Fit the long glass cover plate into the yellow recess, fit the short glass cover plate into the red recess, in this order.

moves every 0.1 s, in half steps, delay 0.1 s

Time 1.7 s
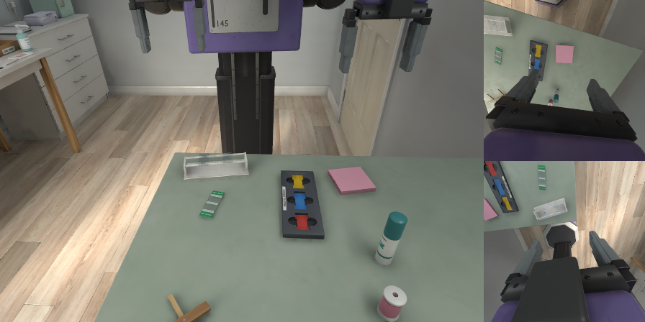C535 R463536396500600500400500503094e408466457 L552542376500600500600500497094e569460454

hold
R498500500 L494504501502508498500
R496500499 L489512504503518493495
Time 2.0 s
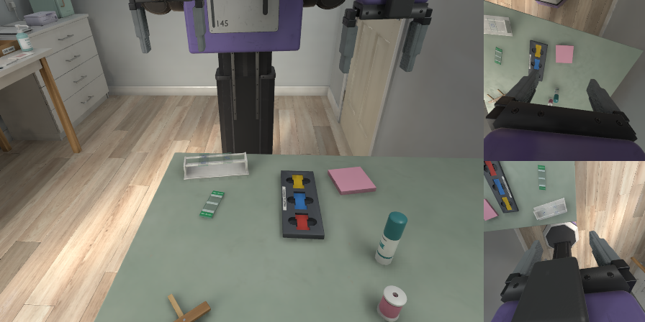C535 R463536396500600500400500503094e408466457 L552542376500600500600500497094e569460454

R491500498500502500500 L479522507505536487500
R485500497500504500500 L470532511508552482494
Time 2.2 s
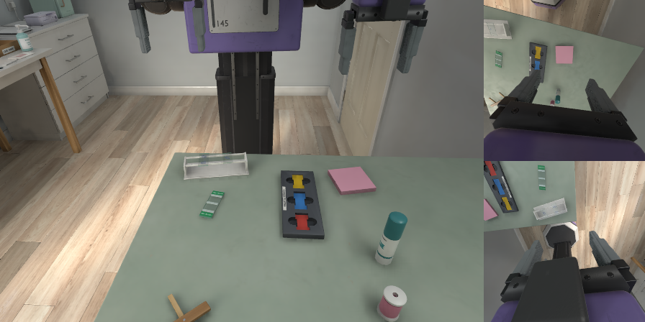C535 R463536396500600500400500503094e408466457 L551543376502600501600498491089e568460453

R478500494500506500500 L460538513511566477500
R472500494500506500500 L450544513513580475493
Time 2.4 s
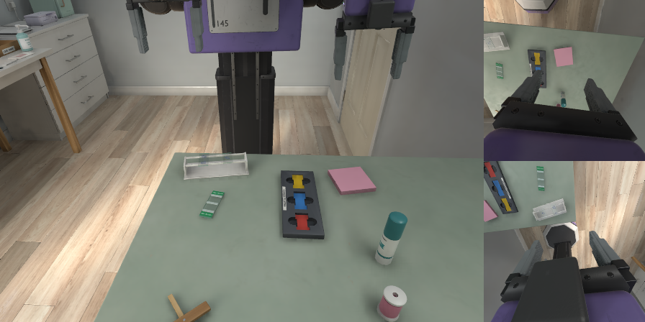C535 R462536395500600500400500504094e407466458 L548546377508600503597493475083e566461452

R468500493500506500500 L441550513515592472500
R464500493500508500500 L433554512516602472493
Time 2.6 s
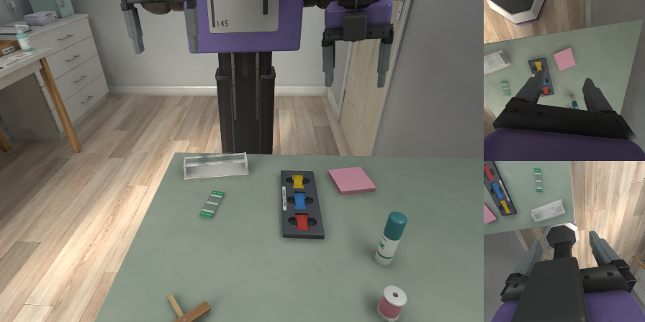C535 R459536395500600500400500506094e406466458 L544550378516599504587487452076e562462449

R460500494500508500500 L425554512518610472500
R458500495500510500500 L417556512519616473492e455530471
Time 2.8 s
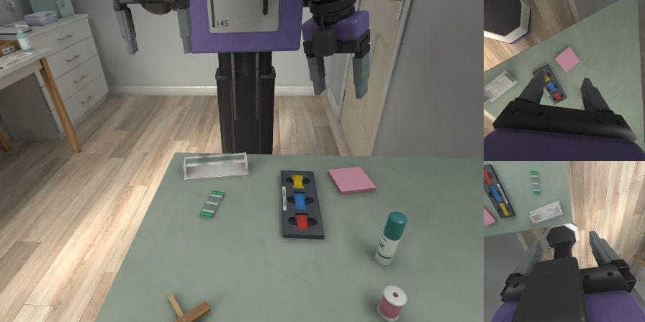C535 R456536394500600500400500508094e405467459 L538555379526597502567484428069e558465447

R456500495500510500500 L408556511517620476500e457532472
R456498495500510500500 L400556511518622478492e458534474
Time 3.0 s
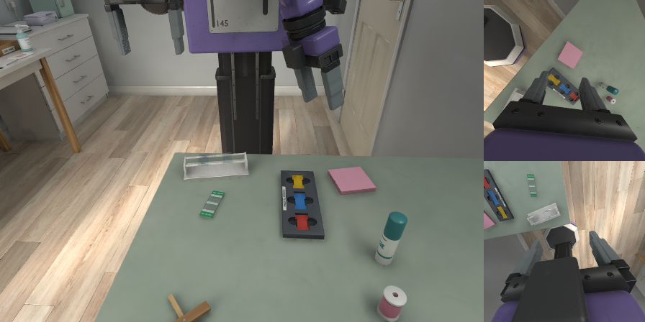C535 R452536394501600500401501512094e402468460 L529561380535594496528485405061e552469443

R456500495500510500500 L392554513514624479500e455532481
R458500497500510500500 L386550512512624479494e457530483
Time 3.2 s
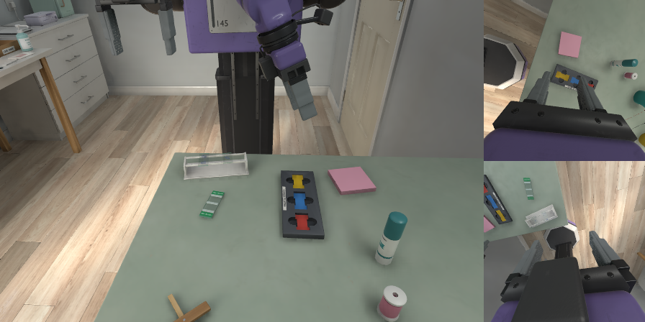C535 R449536393501600500401501514094e401468461 L522564381537592490501489401053e550470442

R458500497500508502500 L380548513508620482500e460528486
R461498498500508502500 L379544516505616485495e463528488
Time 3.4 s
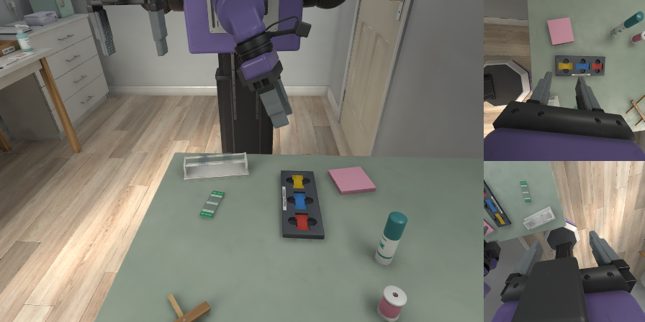C535 R445536393501600500401501517094e399468462 L512569382538590479464493407047e546473440

R465498499500508502500 L379546518501608487500e465530489
R469500500500508500500 L381546519498602490500
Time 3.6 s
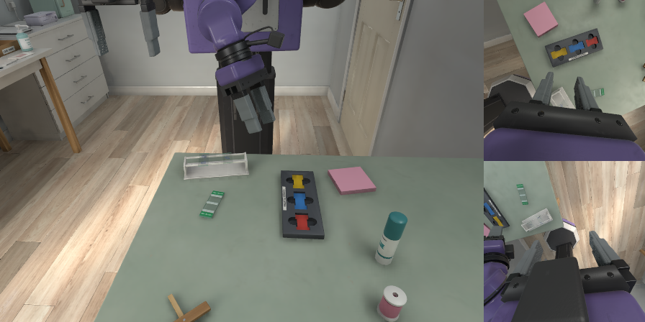C535 R442536393500600500402500519094e398468463 L502573383533589469435498424042e542476439

R475500499 L388548520494592493500
R480500500500504500500 L396548520493582495500e471532488
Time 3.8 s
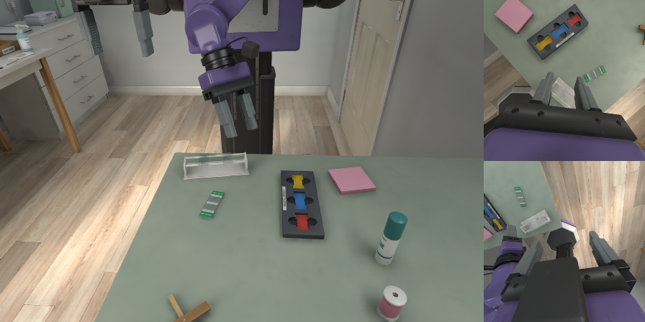C535 R439536393500600500402500522094e397469464 L492577385525588460415500447042e539478438

R487500499 L408546520491570498500e485540479
R494500499 L422544517490558500497e494546473
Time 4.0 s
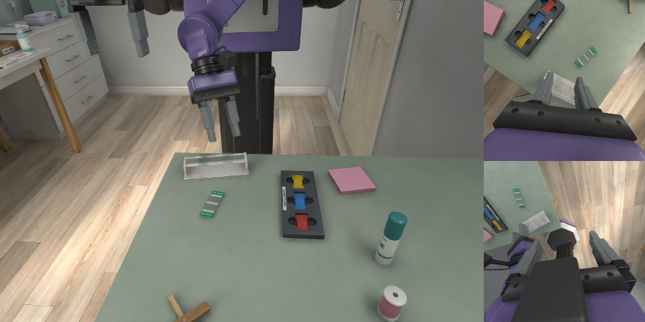C535 R437536392500600500403500522094e396469464 L483581386516587453405501469042e536481437

L439540513490544502497e502548471
L459534509492530502500e501542477
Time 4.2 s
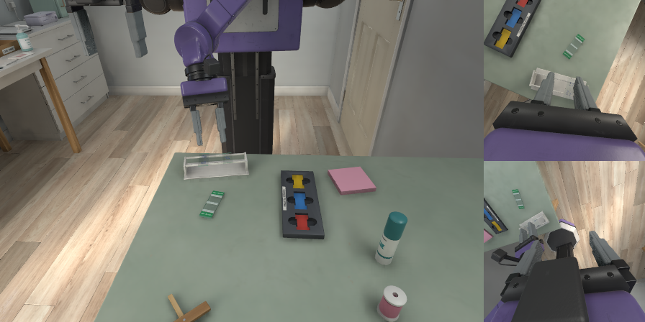C535 R437536392500600500403500523094e396469465 L476585388508585449401501486039e535485435

L477526505494518501500e501530485
L490518502
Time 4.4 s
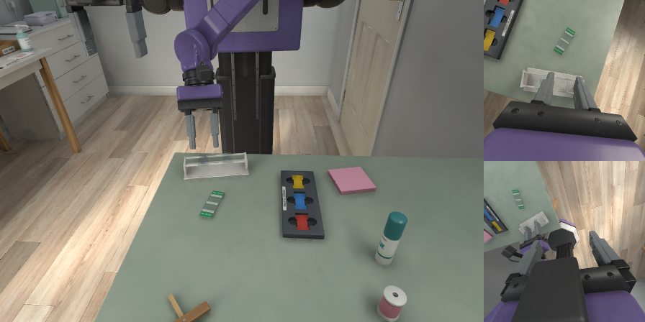C535 R437536392500600500403500523094e396469465 L472588389504584446400500494039e535489433

L496512501
hold
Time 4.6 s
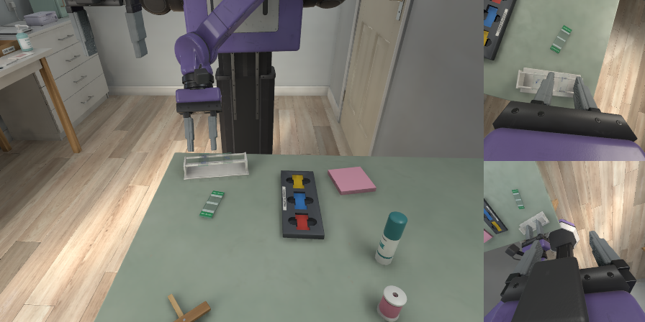C535 R437536392500600500403500523094e396469465 L472589389502584445400500497039e535491432

hold
hold
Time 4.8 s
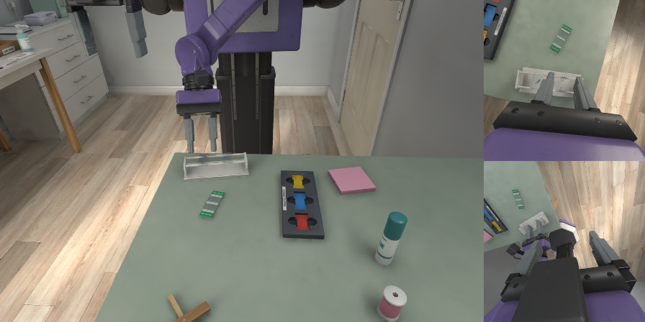C535 R437536392500600500403500523094e396469465 L472590389502584445400500497039e535491432

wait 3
L500508500500500500496
L500518500e504520489
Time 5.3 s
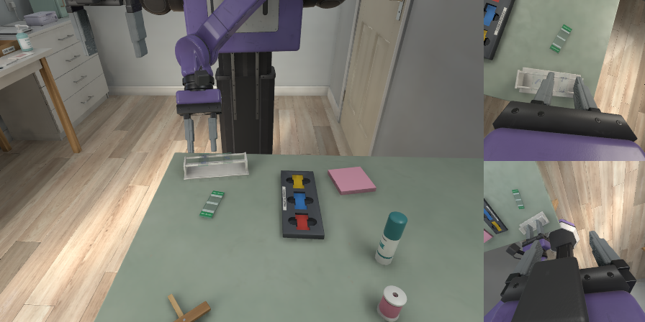C535 R437536392500600500403500523094e396469465 L472590389502584445400500497039e535491432

L500526500500500500496
L500526500
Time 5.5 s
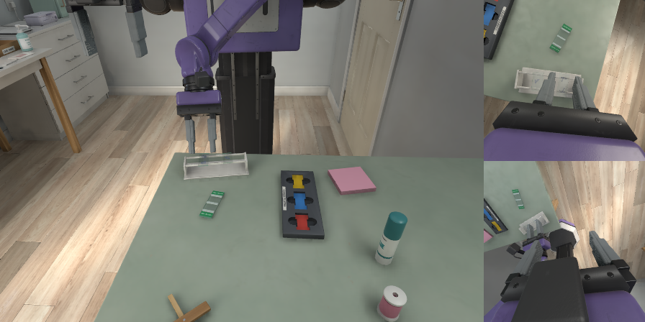C535 R437536392500600500403500523094e396469465 L471591389502584445400500497035e535492431

L500518498
L500510500
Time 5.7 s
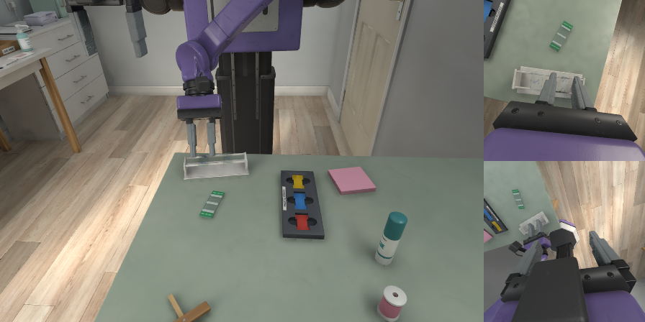C535 R437536392500600500403500523094e396469465 L471594389502584445400500497031e535495430

hold
hold
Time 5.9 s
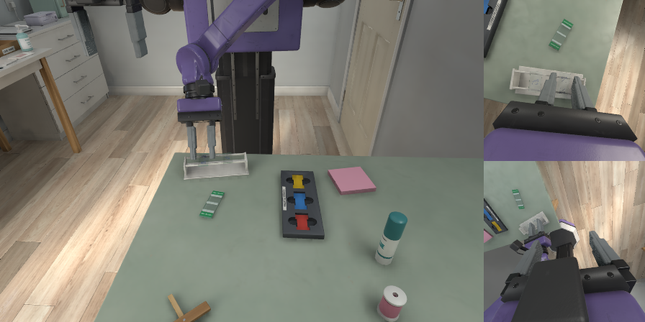C535 R437536392500600500403500523094e396469465 L471594389502584445400500497031e535495430

hold
L500500500500500500496
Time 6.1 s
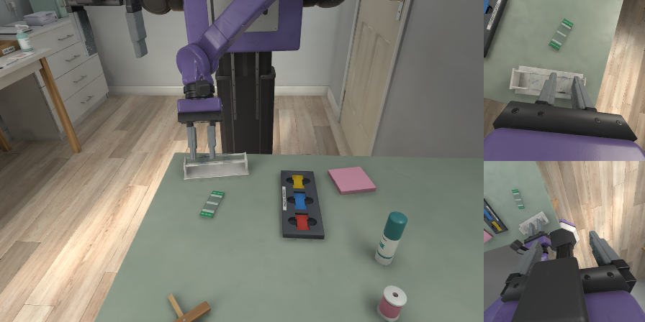C535 R437536392500600500403500523094e396469465 L471594389502584445400500497031e534495430

hold
L500500500500500500496
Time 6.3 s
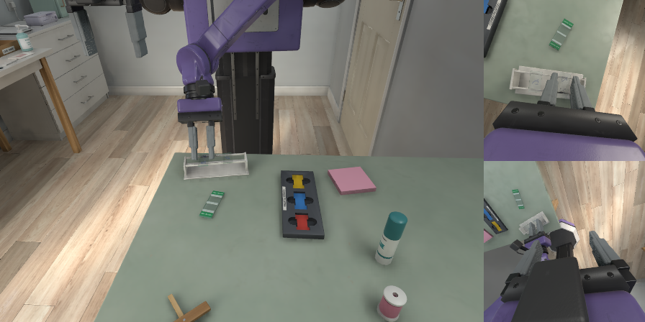C535 R437536392500600500403500523094e396469465 L471594389502584445400500497027e534495430

hold
L502500500500500500496
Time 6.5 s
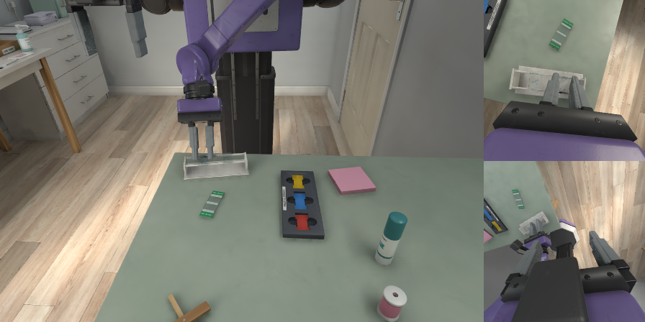C535 R437536392500600500403500523094e396469465 L471594389502584445400500497023e534495430

hold
hold
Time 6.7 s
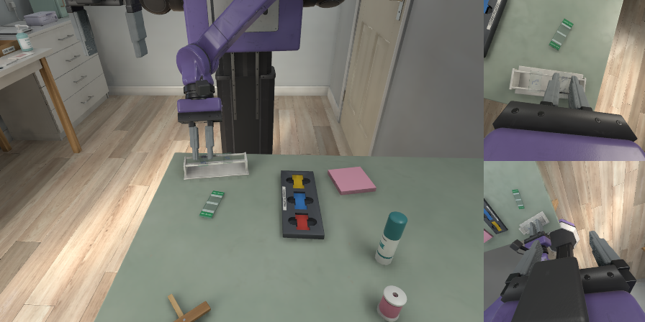C535 R437536392500600500403500523094e396469465 L472594389502584445400500497022e535495430

L500500500
L500500500500500500496
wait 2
L502488500
L506476499
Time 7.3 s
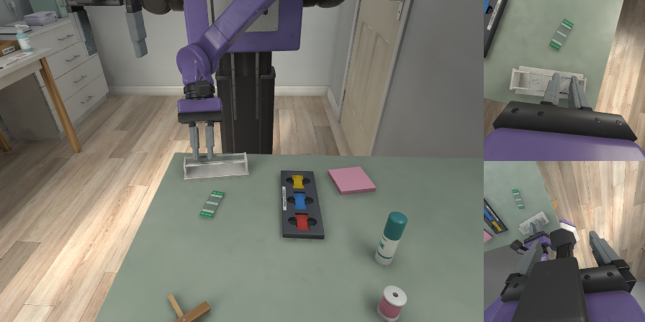C535 R437536392500600500403500523094e396469465 L472594389502584445400500497022e535495430

L529466492
L556468484500502500500
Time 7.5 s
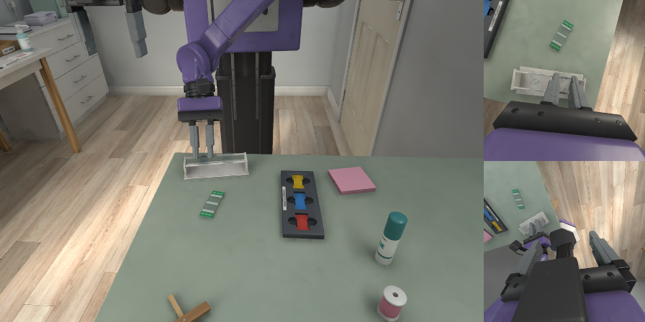C535 R437536392500600500403500523094e396469465 L472593388502584445400500497022e535494430

L586476471500504500500e582470491
L605486465502508500500e598478487
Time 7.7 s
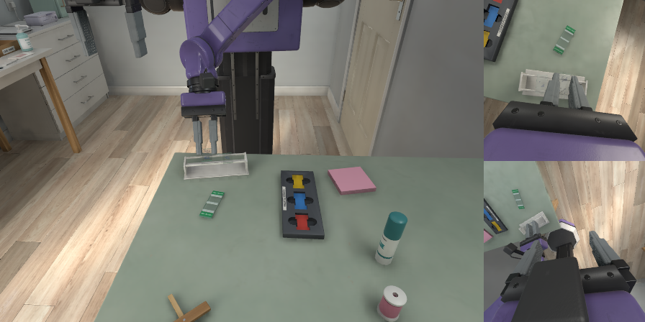C535 R437536392500600500403500523094e396469465 L475590387502584445400500497022e539491430

L616494461500512500500e608484489
L618498460500514500500e612484497
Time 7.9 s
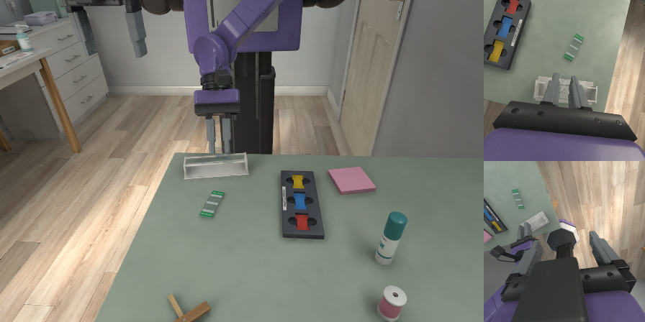C535 R437536392500600500403500523094e396469465 L484588385501584445400500499022e547489429

L619500462500514500500e611490503
L619502462500514500500e608496508
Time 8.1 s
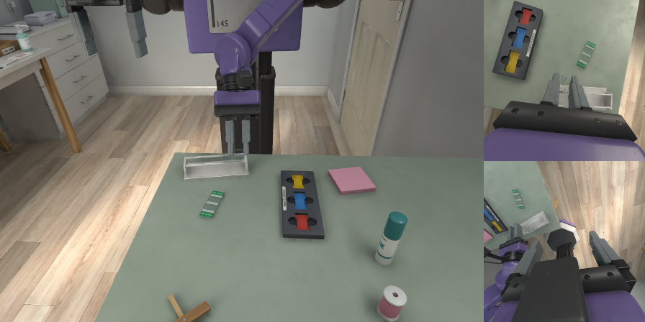C535 R437536392500600500403500523094e396469465 L494588381498584445400500503022e556487429

L617504463e603500513
L613508464500506500500e593504515
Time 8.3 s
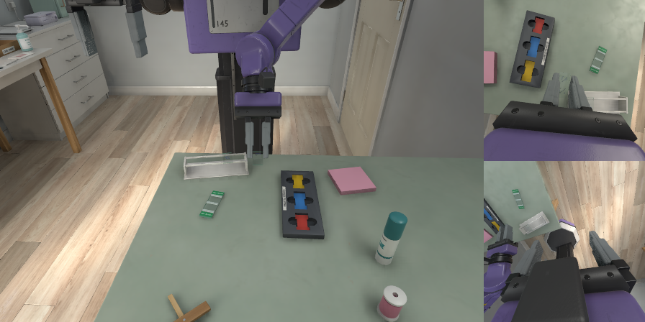C535 R437536392500600500403500523094e396469465 L504588378496584445400500507022e566487429

L592520470e570514510
L565530480e543520501
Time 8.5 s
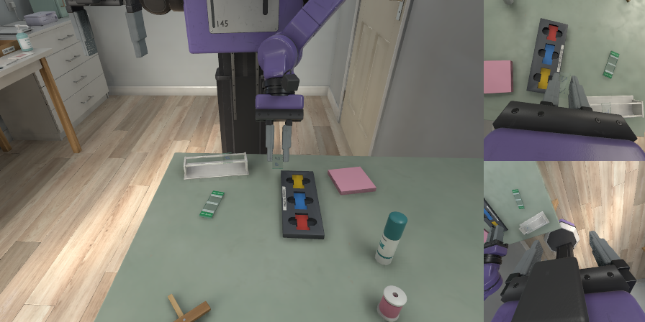C535 R437536392500600500403500523094e396469465 L514589375494584445400499510022e574487431

L537536490e521524493
R498500500 L515530495
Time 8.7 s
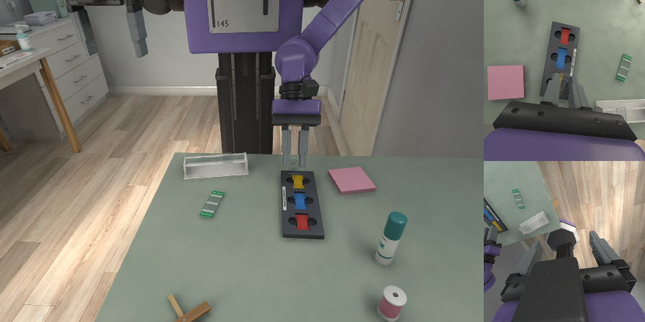C535 R437536392500600500403500523094e396469465 L521591373494584446401499510022e579489431

L504520499
L500510500
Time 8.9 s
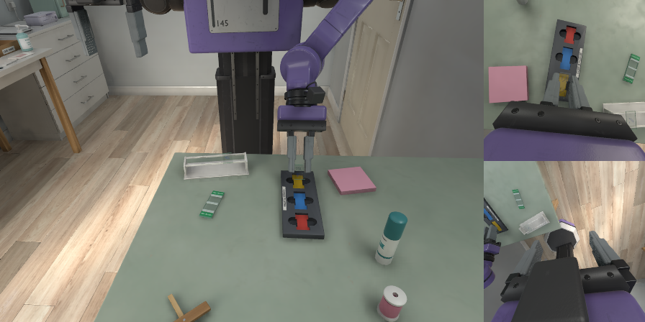C535 R437536392500600500403500523094e396469465 L523594372494584446401500510022e580491430

hold
hold
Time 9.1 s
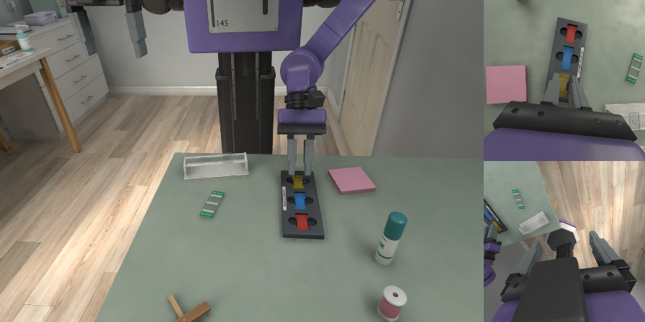C535 R437536392500600500403500523094e396469465 L523595372494584445401500510022e580491430

L500500500
hold
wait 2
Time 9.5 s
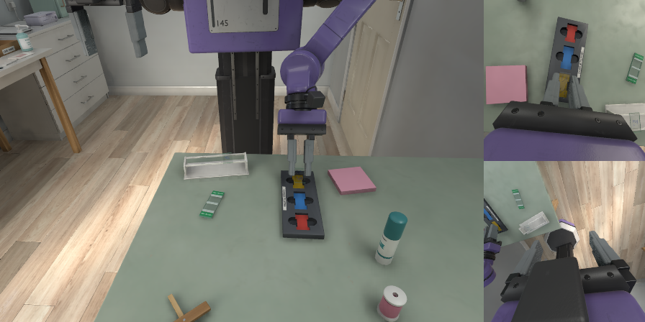C535 R437536392500600500403500523094e396469465 L523595372494584445401500510022e580491430

hold
L500504500
L498510500
L498514500
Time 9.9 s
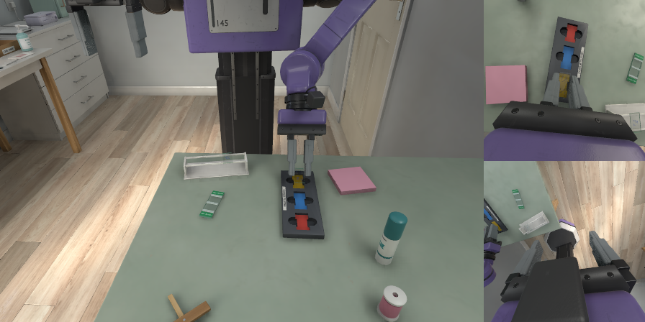C535 R437536392500600500403500523094e396469465 L523596372494584445401500510022e580491430

L500516500
L502516500
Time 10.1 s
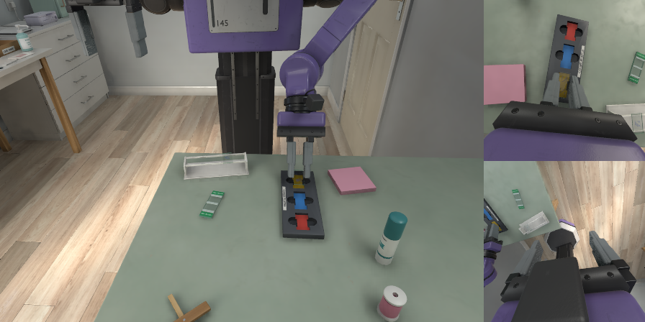C535 R437536392500600500403500523094e396469465 L523597372494584446401500510022e580492429

L500516500
L500512502
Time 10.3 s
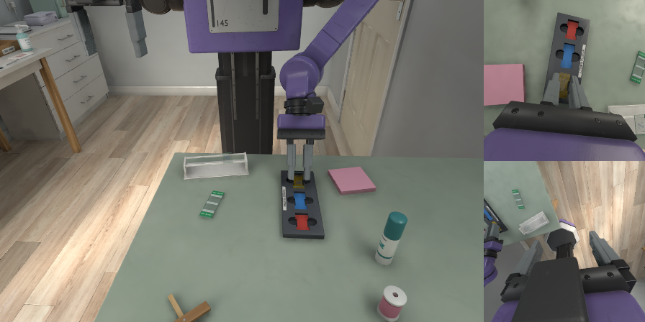C535 R437536392500600500403500523094e396469465 L523598372494584445401500510022e579493429

L500510500
hold
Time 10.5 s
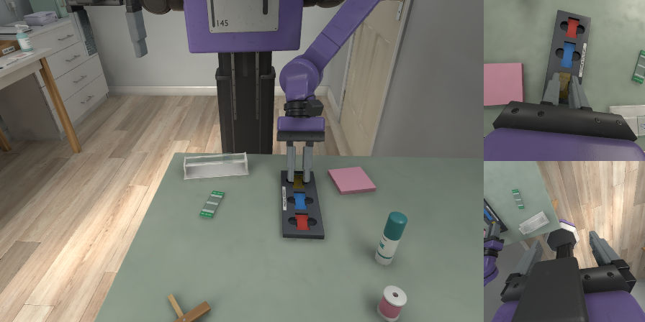C535 R437536392500600500403500523094e396469465 L523599372494584445400500510022e579494429

L500504500
hold
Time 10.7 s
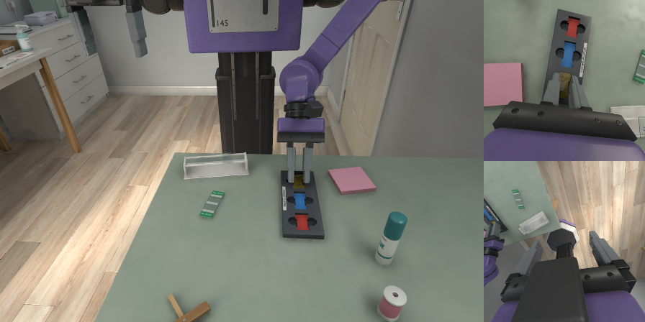C535 R437536392500600500403500523094e396469465 L523600372494584445401500510022e579494428

hold
hold
L500500500500500500510
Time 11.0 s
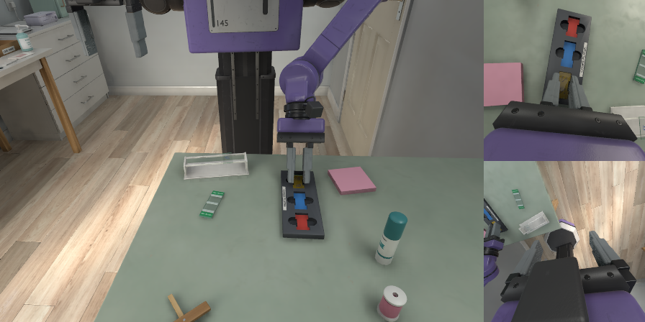C535 R437536392500600500403500523094e396469465 L523600372494584445401500510022e579495428

L500500500500500500504
hold
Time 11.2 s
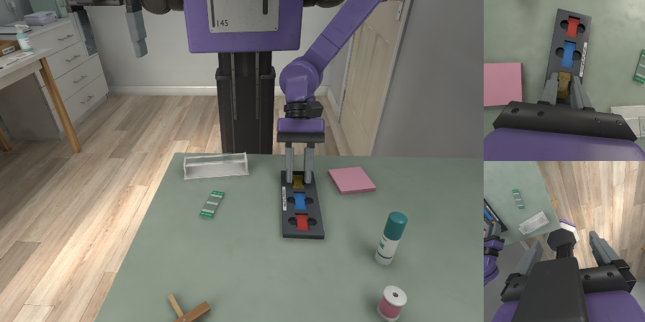C535 R437536392500600500403500523094e396469465 L523600372494584445401500510025e579495428

hold
L500492500
L500482500
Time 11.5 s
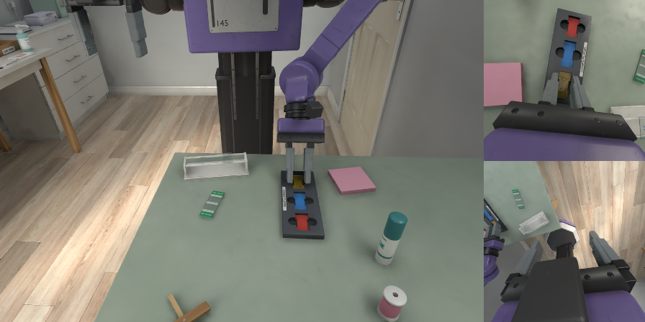C535 R437536392500600500403500523094e396469465 L523600372494584445401500510026e579495428

L495462503
L487440507e506462519
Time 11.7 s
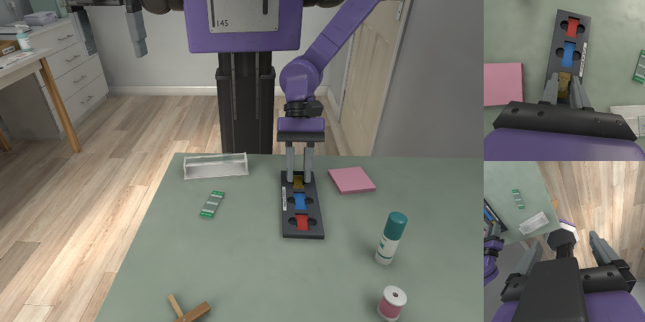C535 R437536392500600500403500523094e396469465 L523599372494584445400500510026e579494429

L463434518500498500500
L433444533500490500500
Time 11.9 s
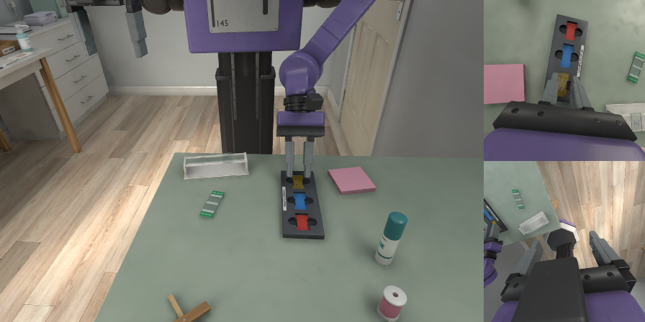C535 R437536392500600500403500523094e396469465 L522595373494584445401500510026e579491430

L407464544500482500500
L392482552502474500500
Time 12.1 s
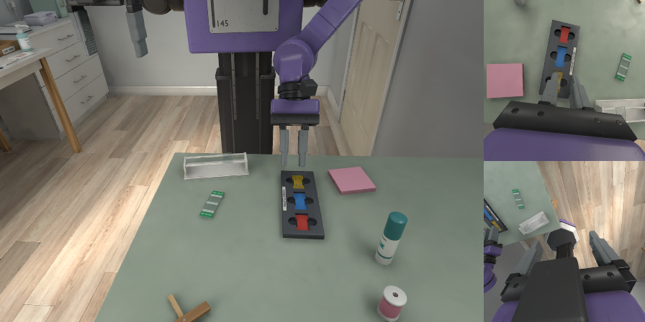C535 R437536392500600500403500523094e396469465 L518589375495583445400500508026e577487431

L389494552502474500504e382494493
L389500552502476500500e383504496
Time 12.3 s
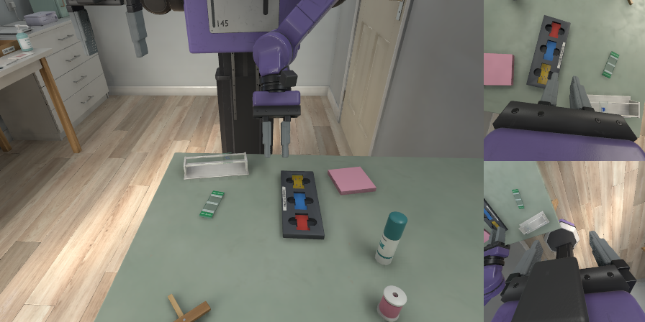C535 R437536392500600500403500523094e396469465 L509587379499584445400499501026e568485431

L400504550500482500507e398510501
L415508543e417514503
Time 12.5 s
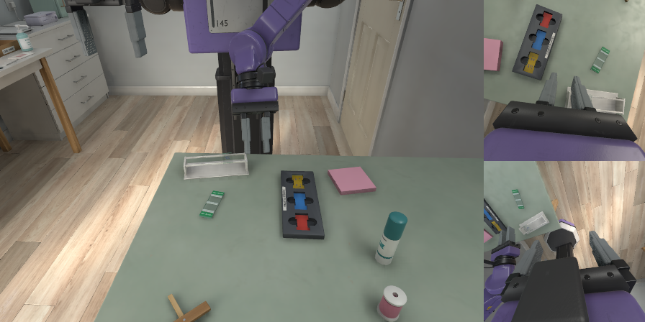C535 R437536392500600500403500523094e396469465 L499587383503584446400500494030e558485430

L437510532500496500504
L459512519500500500500
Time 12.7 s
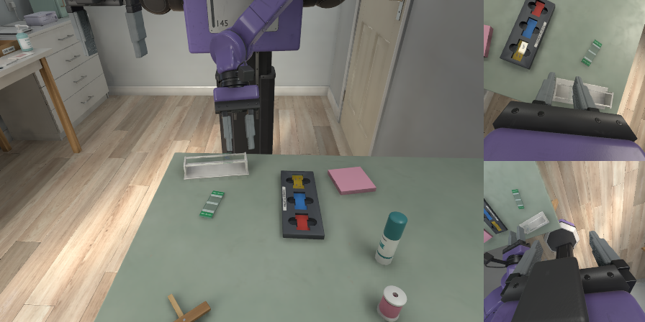C535 R437536392500600500403500523094e396469465 L491588387506584446401500489036e549486430

L477512509
L491510504
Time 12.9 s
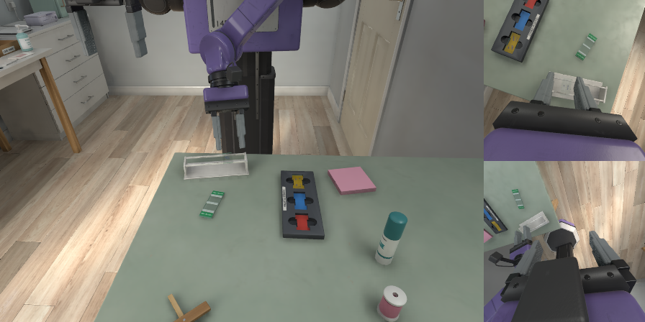C535 R437536392500600500403500523094e396469465 L487589389506584446401500489040e545487431

L496506501
hold
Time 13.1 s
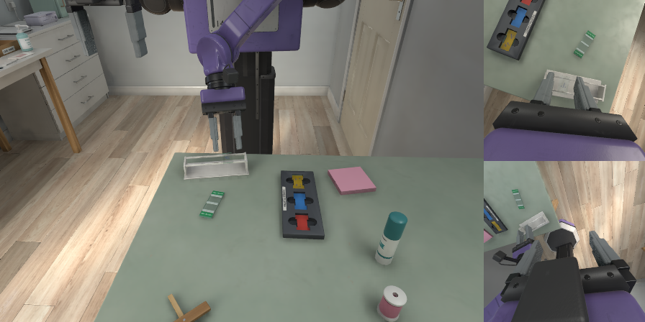C535 R437536392500600500403500523094e396469465 L485590390506584446401500489040e544488430

hold
hold
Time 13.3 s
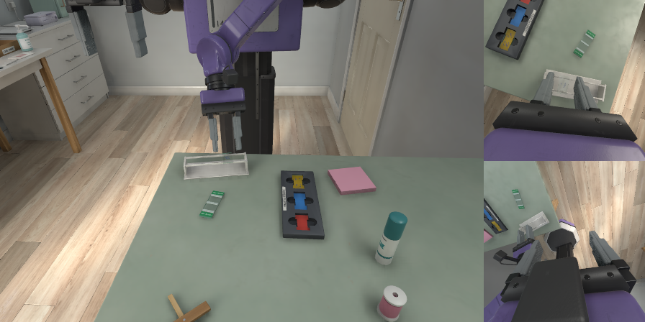C535 R437536392500600500403500523094e396469465 L485590390506584446401500489040e544488430

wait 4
L500508500500500500496
L500516500
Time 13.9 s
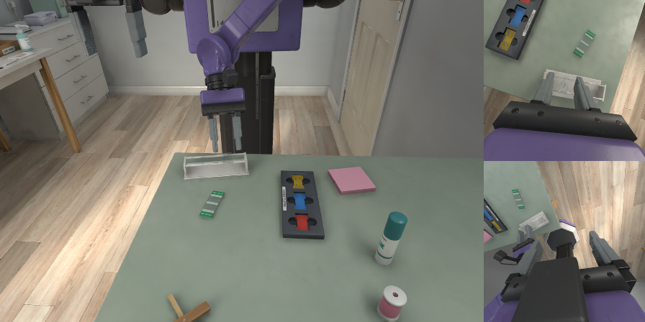C535 R437536392500600500403500523094e396469465 L485590390506584446401500489040e544488430

L500524500500502500496
L500522500
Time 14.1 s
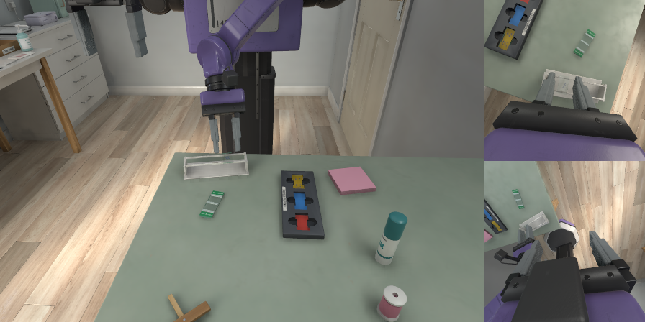C535 R437536392500600500403500523094e396469465 L485591390506584446401500489036e543489430

L500518500
L500510500500500500500
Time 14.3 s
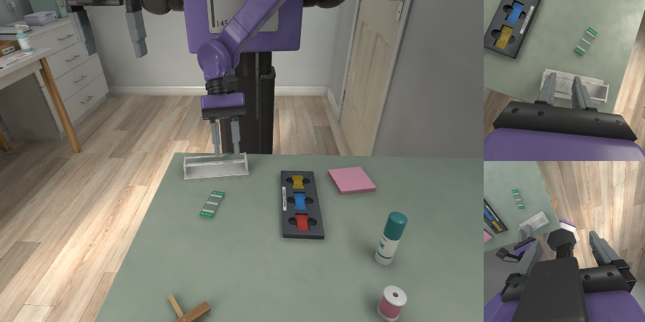C535 R437536392500600500403500523094e396469465 L485593389505584446400500490033e543490430

hold
hold
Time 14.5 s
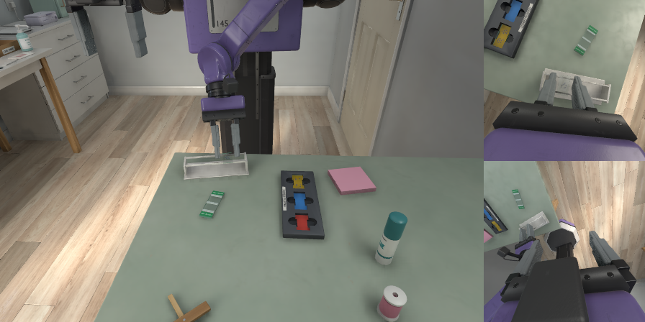C535 R437536392500600500403500523094e396469465 L485594389505584446400500490033e542490430

L500500502500500500496
hold
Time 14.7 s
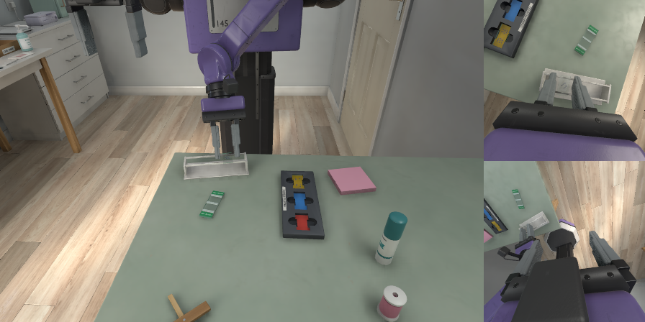C535 R437536392500600500403500523094e396469465 L485594389506584446400500490033e542491430

L500500500500500500496
hold
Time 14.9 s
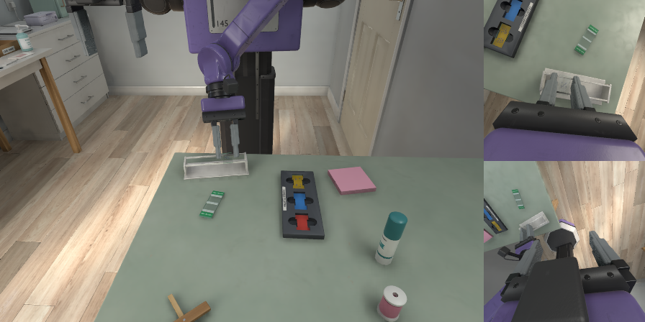C535 R437536392500600500403500523094e396469465 L485595390506584446400500490029e542490430

L500498500500500500496
hold
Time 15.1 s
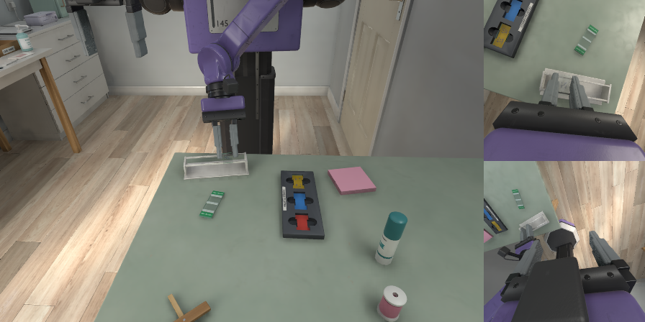C535 R437536392500600500403500523094e396469465 L485594389506584446400500490024e542491430

L500498500500500500496
L500500500
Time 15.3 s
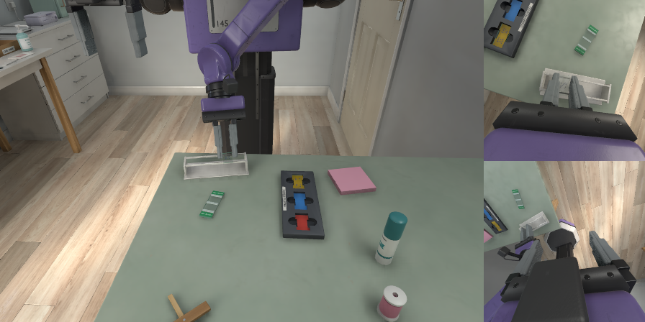C535 R437536392500600500403500523094e396469465 L485594389506584446400500490022e542490430

hold
hold
L502488500
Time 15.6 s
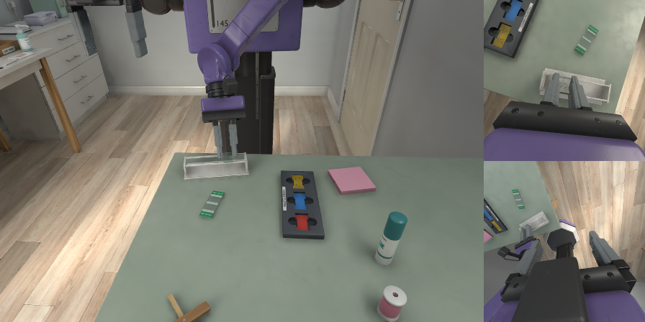C535 R437536392500600500403500523094e396469465 L485594389506584446400500490022e542490430

L505474493
L520466471e535486499
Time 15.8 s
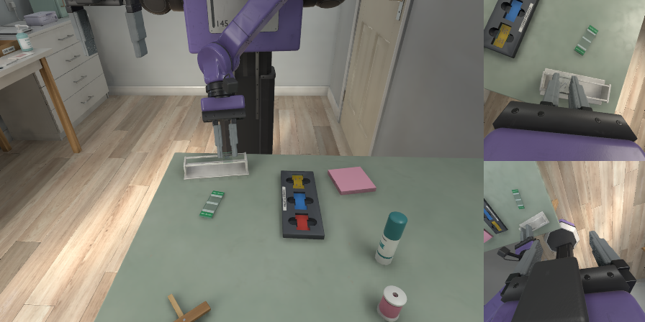C535 R437536392500600500403500523094e396469465 L485593389506584446400500490022e542490430

L538466447500502500500e554492493
L559478422500506500500e571502487
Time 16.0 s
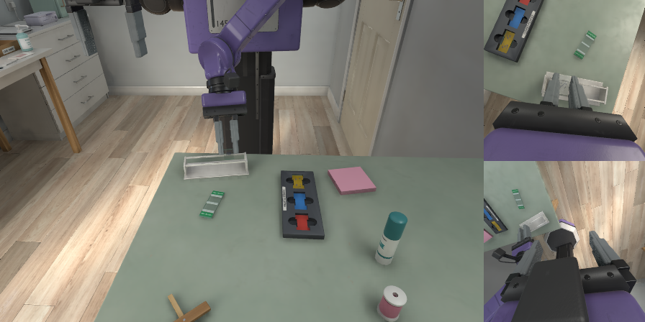C535 R437536392500600500403500523094e396469465 L487590387506584446400500490022e544489430

L570488405500512500500e576512484
L576496396500518500500e583520484
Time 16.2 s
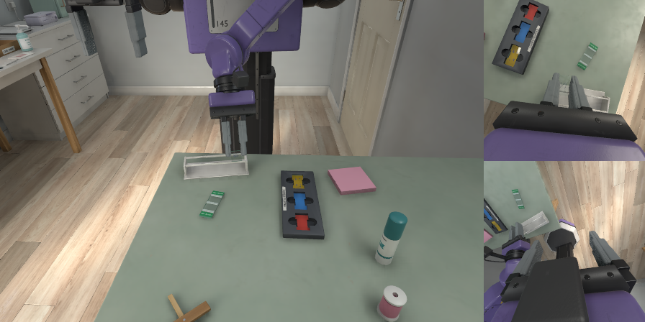C535 R437536392500600500403500523094e396469465 L492588380505584446400500492022e550488429

L577498393500522500500e583526486
L577500393498522500500e579530489
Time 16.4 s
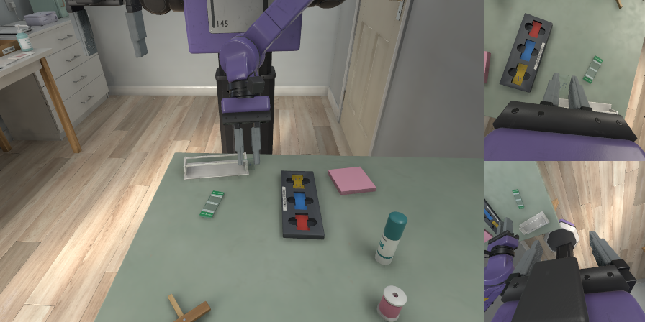C535 R437536392500600500403500523094e396469465 L498588371502584446400500498022e557490428

L577500393498522500500e572534491
L577502393498516500500e560538491
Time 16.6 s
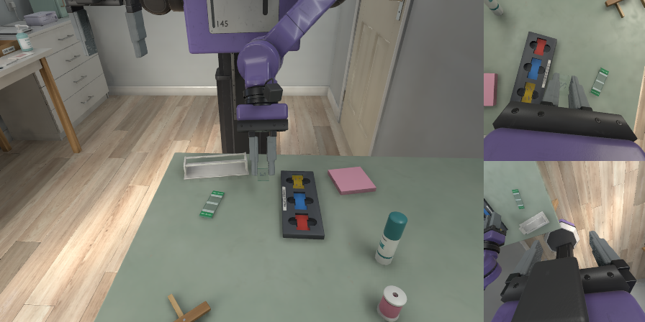C535 R437536392500600500403500523094e396469465 L505588362498584446400500504022e564492427

L574506398500510500500e545542492
L562518415
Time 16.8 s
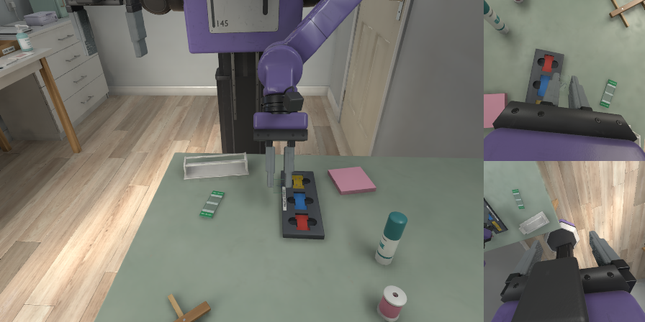C535 R437536392500600500403500523094e396469465 L512588353495584446400500509022e569496426

L548530437
L527534464
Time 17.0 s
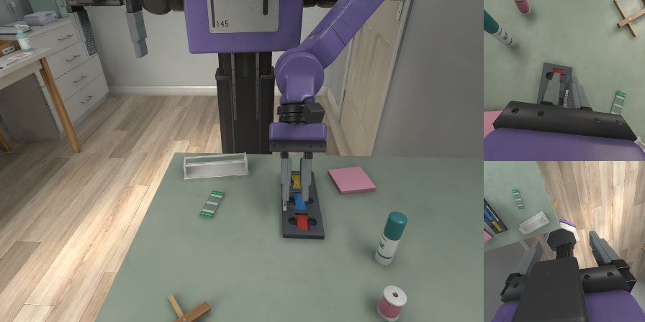C535 R437536392500600500403500523094e396469465 L517590346495584446401500510022e572500425

L513530483
L503520495498502500500
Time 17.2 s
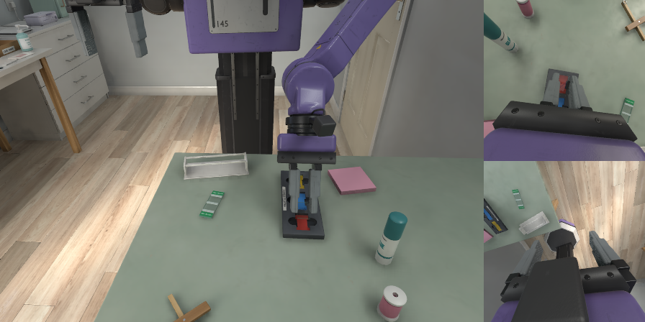C535 R437536392500600500403500523094e396469465 L520593343495584446401500510022e572503424

L500512500
hold
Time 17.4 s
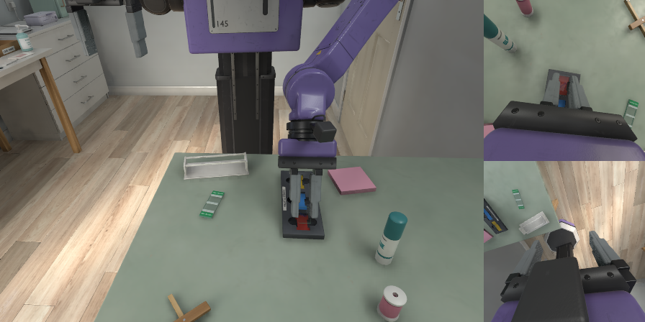C535 R437536392500600500403500523094e396469465 L520595342494584446401500511022e572504424

hold
hold
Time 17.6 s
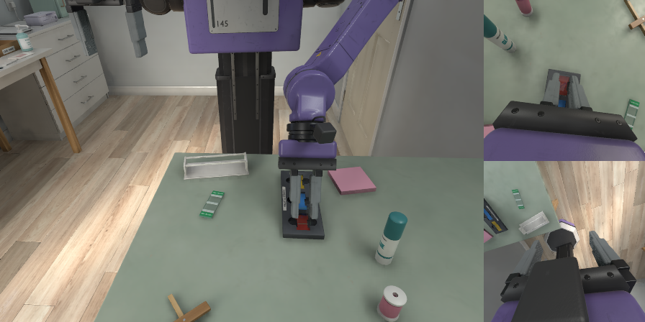C535 R437536392500600500403500523094e396469465 L520595342494584446401500511022e572505424

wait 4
L500504500
L500508500
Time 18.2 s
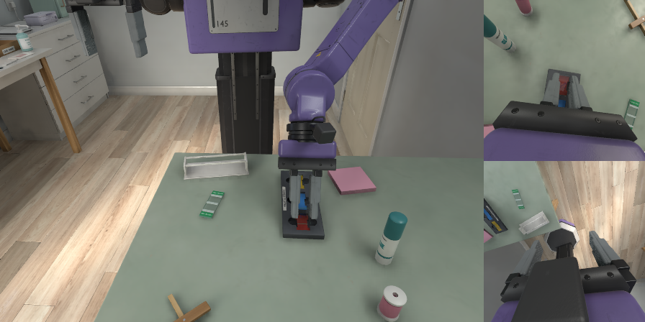C535 R437536392500600500403500523094e396469465 L520595342494584446401500511022e572505424

L500514502
L500516502
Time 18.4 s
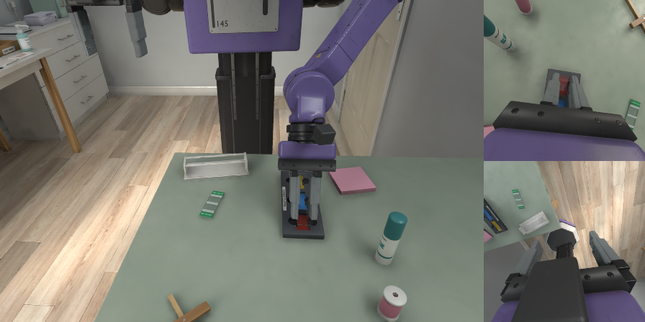C535 R437536392500600500403500523094e396469465 L520596342494584446401500511022e572505424

L500516502
L500514500
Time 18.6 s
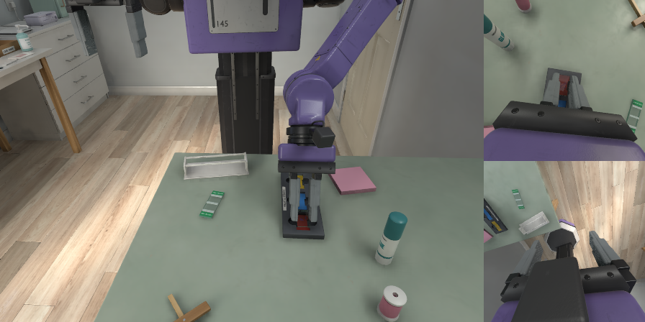C535 R437536392500600500403500523094e396469465 L520598343494584446401500511022e571505423

L500512500
L500510500
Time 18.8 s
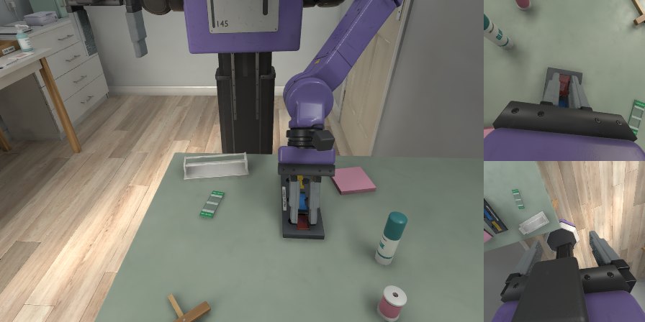C535 R437536392500600500403500523094e396469465 L520599343494584446401500511022e571506423

hold
hold
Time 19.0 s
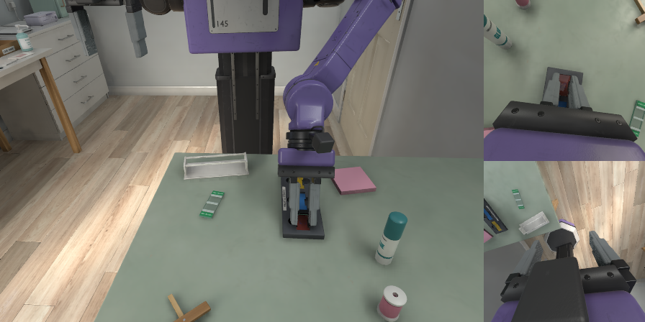C535 R437536392500600500403500523094e396469465 L520600342494584446401500511022e571507423

hold
L500500500500500500510
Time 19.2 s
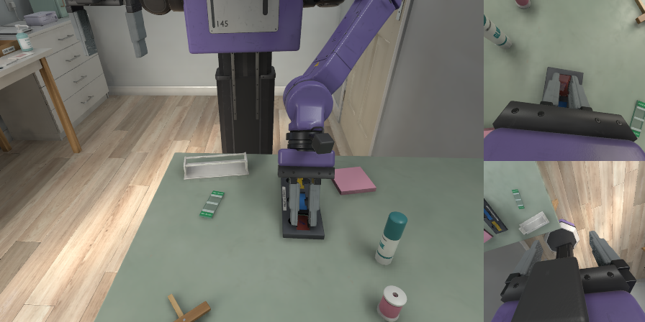C535 R437536392500600500403500523094e396469465 L520600342494584446401500511022e571507423

L500500500500500500504
L500500500
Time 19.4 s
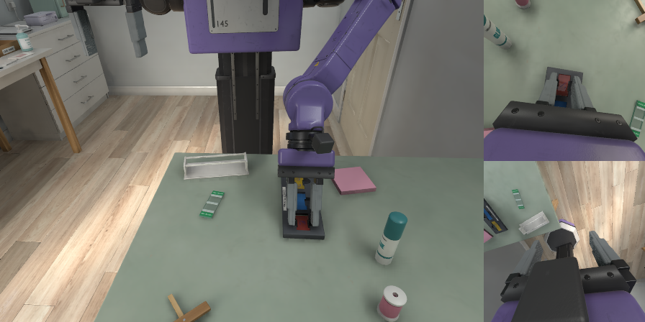C535 R437536392500600500403500523094e396469465 L520600342494584445401500511030e571507423

L500490500
L500474502
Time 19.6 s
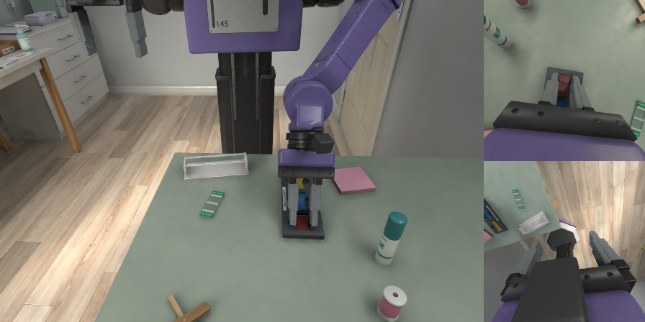C535 R437536392500600500403500523094e396469465 L520600342494584446401500511026e571507423

L499452506e516472509
L501436514e523464511
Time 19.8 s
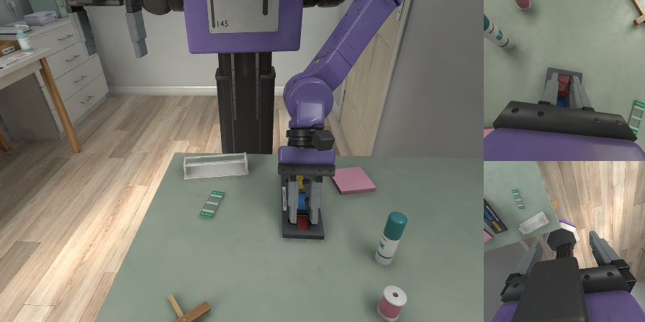C535 R437536392500600500403500523094e396469465 L520598343494584446401500511026e571506423

L503428524
L505428532
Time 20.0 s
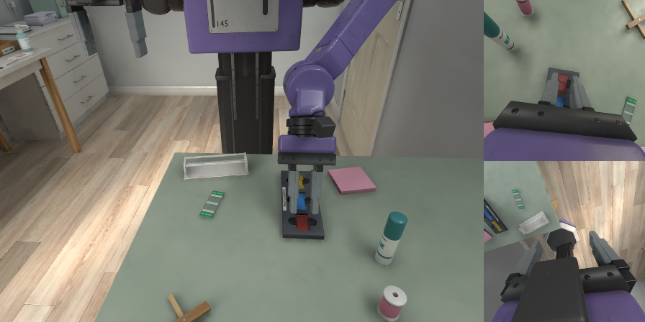C535 R437536392500600500403500523094e396469465 L520592344494584445401500511026e573503424

L504434538
L504442540500498500512
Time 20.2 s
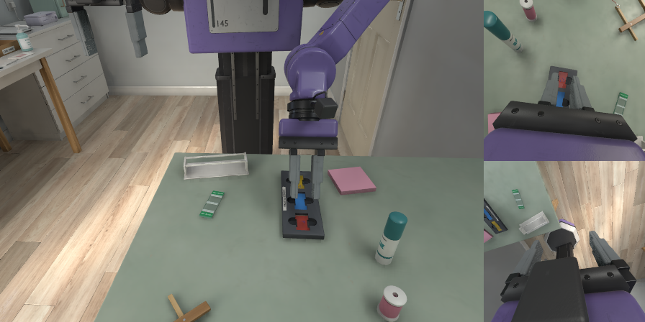C535 R437536392500600500403500523094e396469465 L520586347494583445401500511026e575498426

L503456532
L503468522500500500518
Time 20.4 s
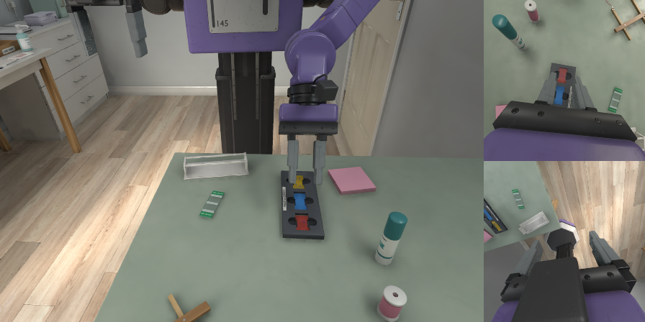C535 R437536392500600500403500523094e396469465 L520580351494583445401500510038e578492429

L503482512
L501490506
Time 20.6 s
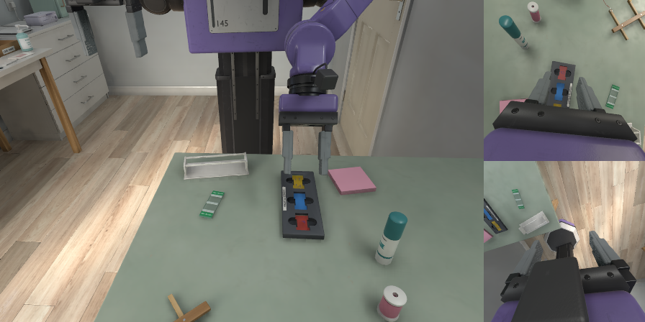C535 R437536392500600500403500523094e396469465 L520578352494583445401500511050e578491430

hold
hold
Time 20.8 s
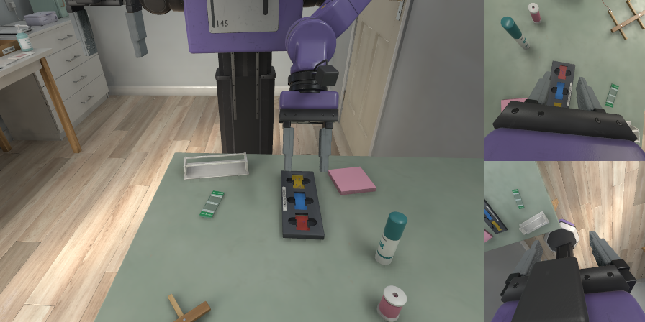C535 R437536392500600500403500523094e396469465 L521578352494583445401500511050e579490430

hold
hold
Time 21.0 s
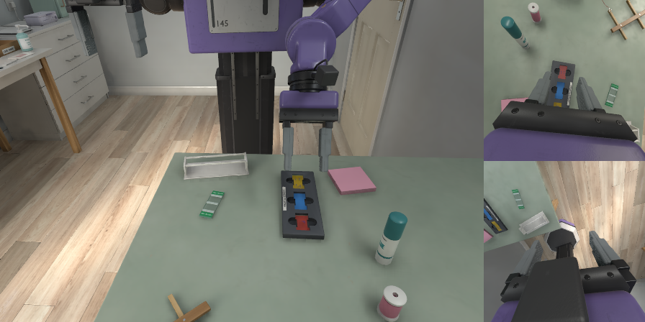C535 R437536392500600500403500523094e396469465 L521577352494583445401500511050e579490430

hold
hold
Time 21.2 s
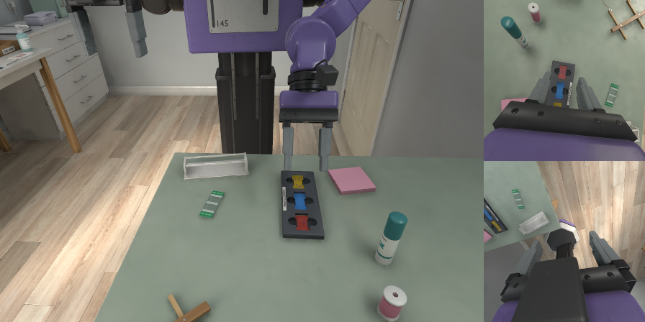C535 R437536392500600500403500523094e396469465 L521577352494583445401500511050e579490430

hold
hold
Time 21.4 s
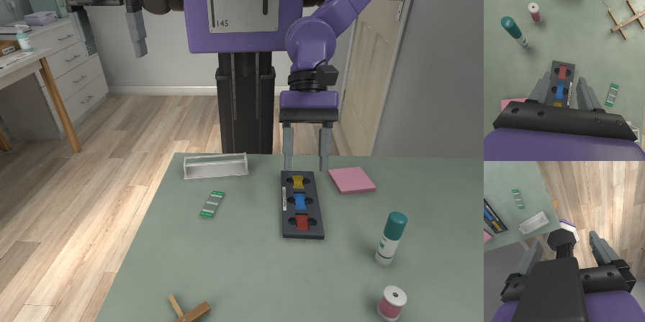C535 R437536392500600500403500523094e396469465 L521577352494583445401500511050e579490430

done
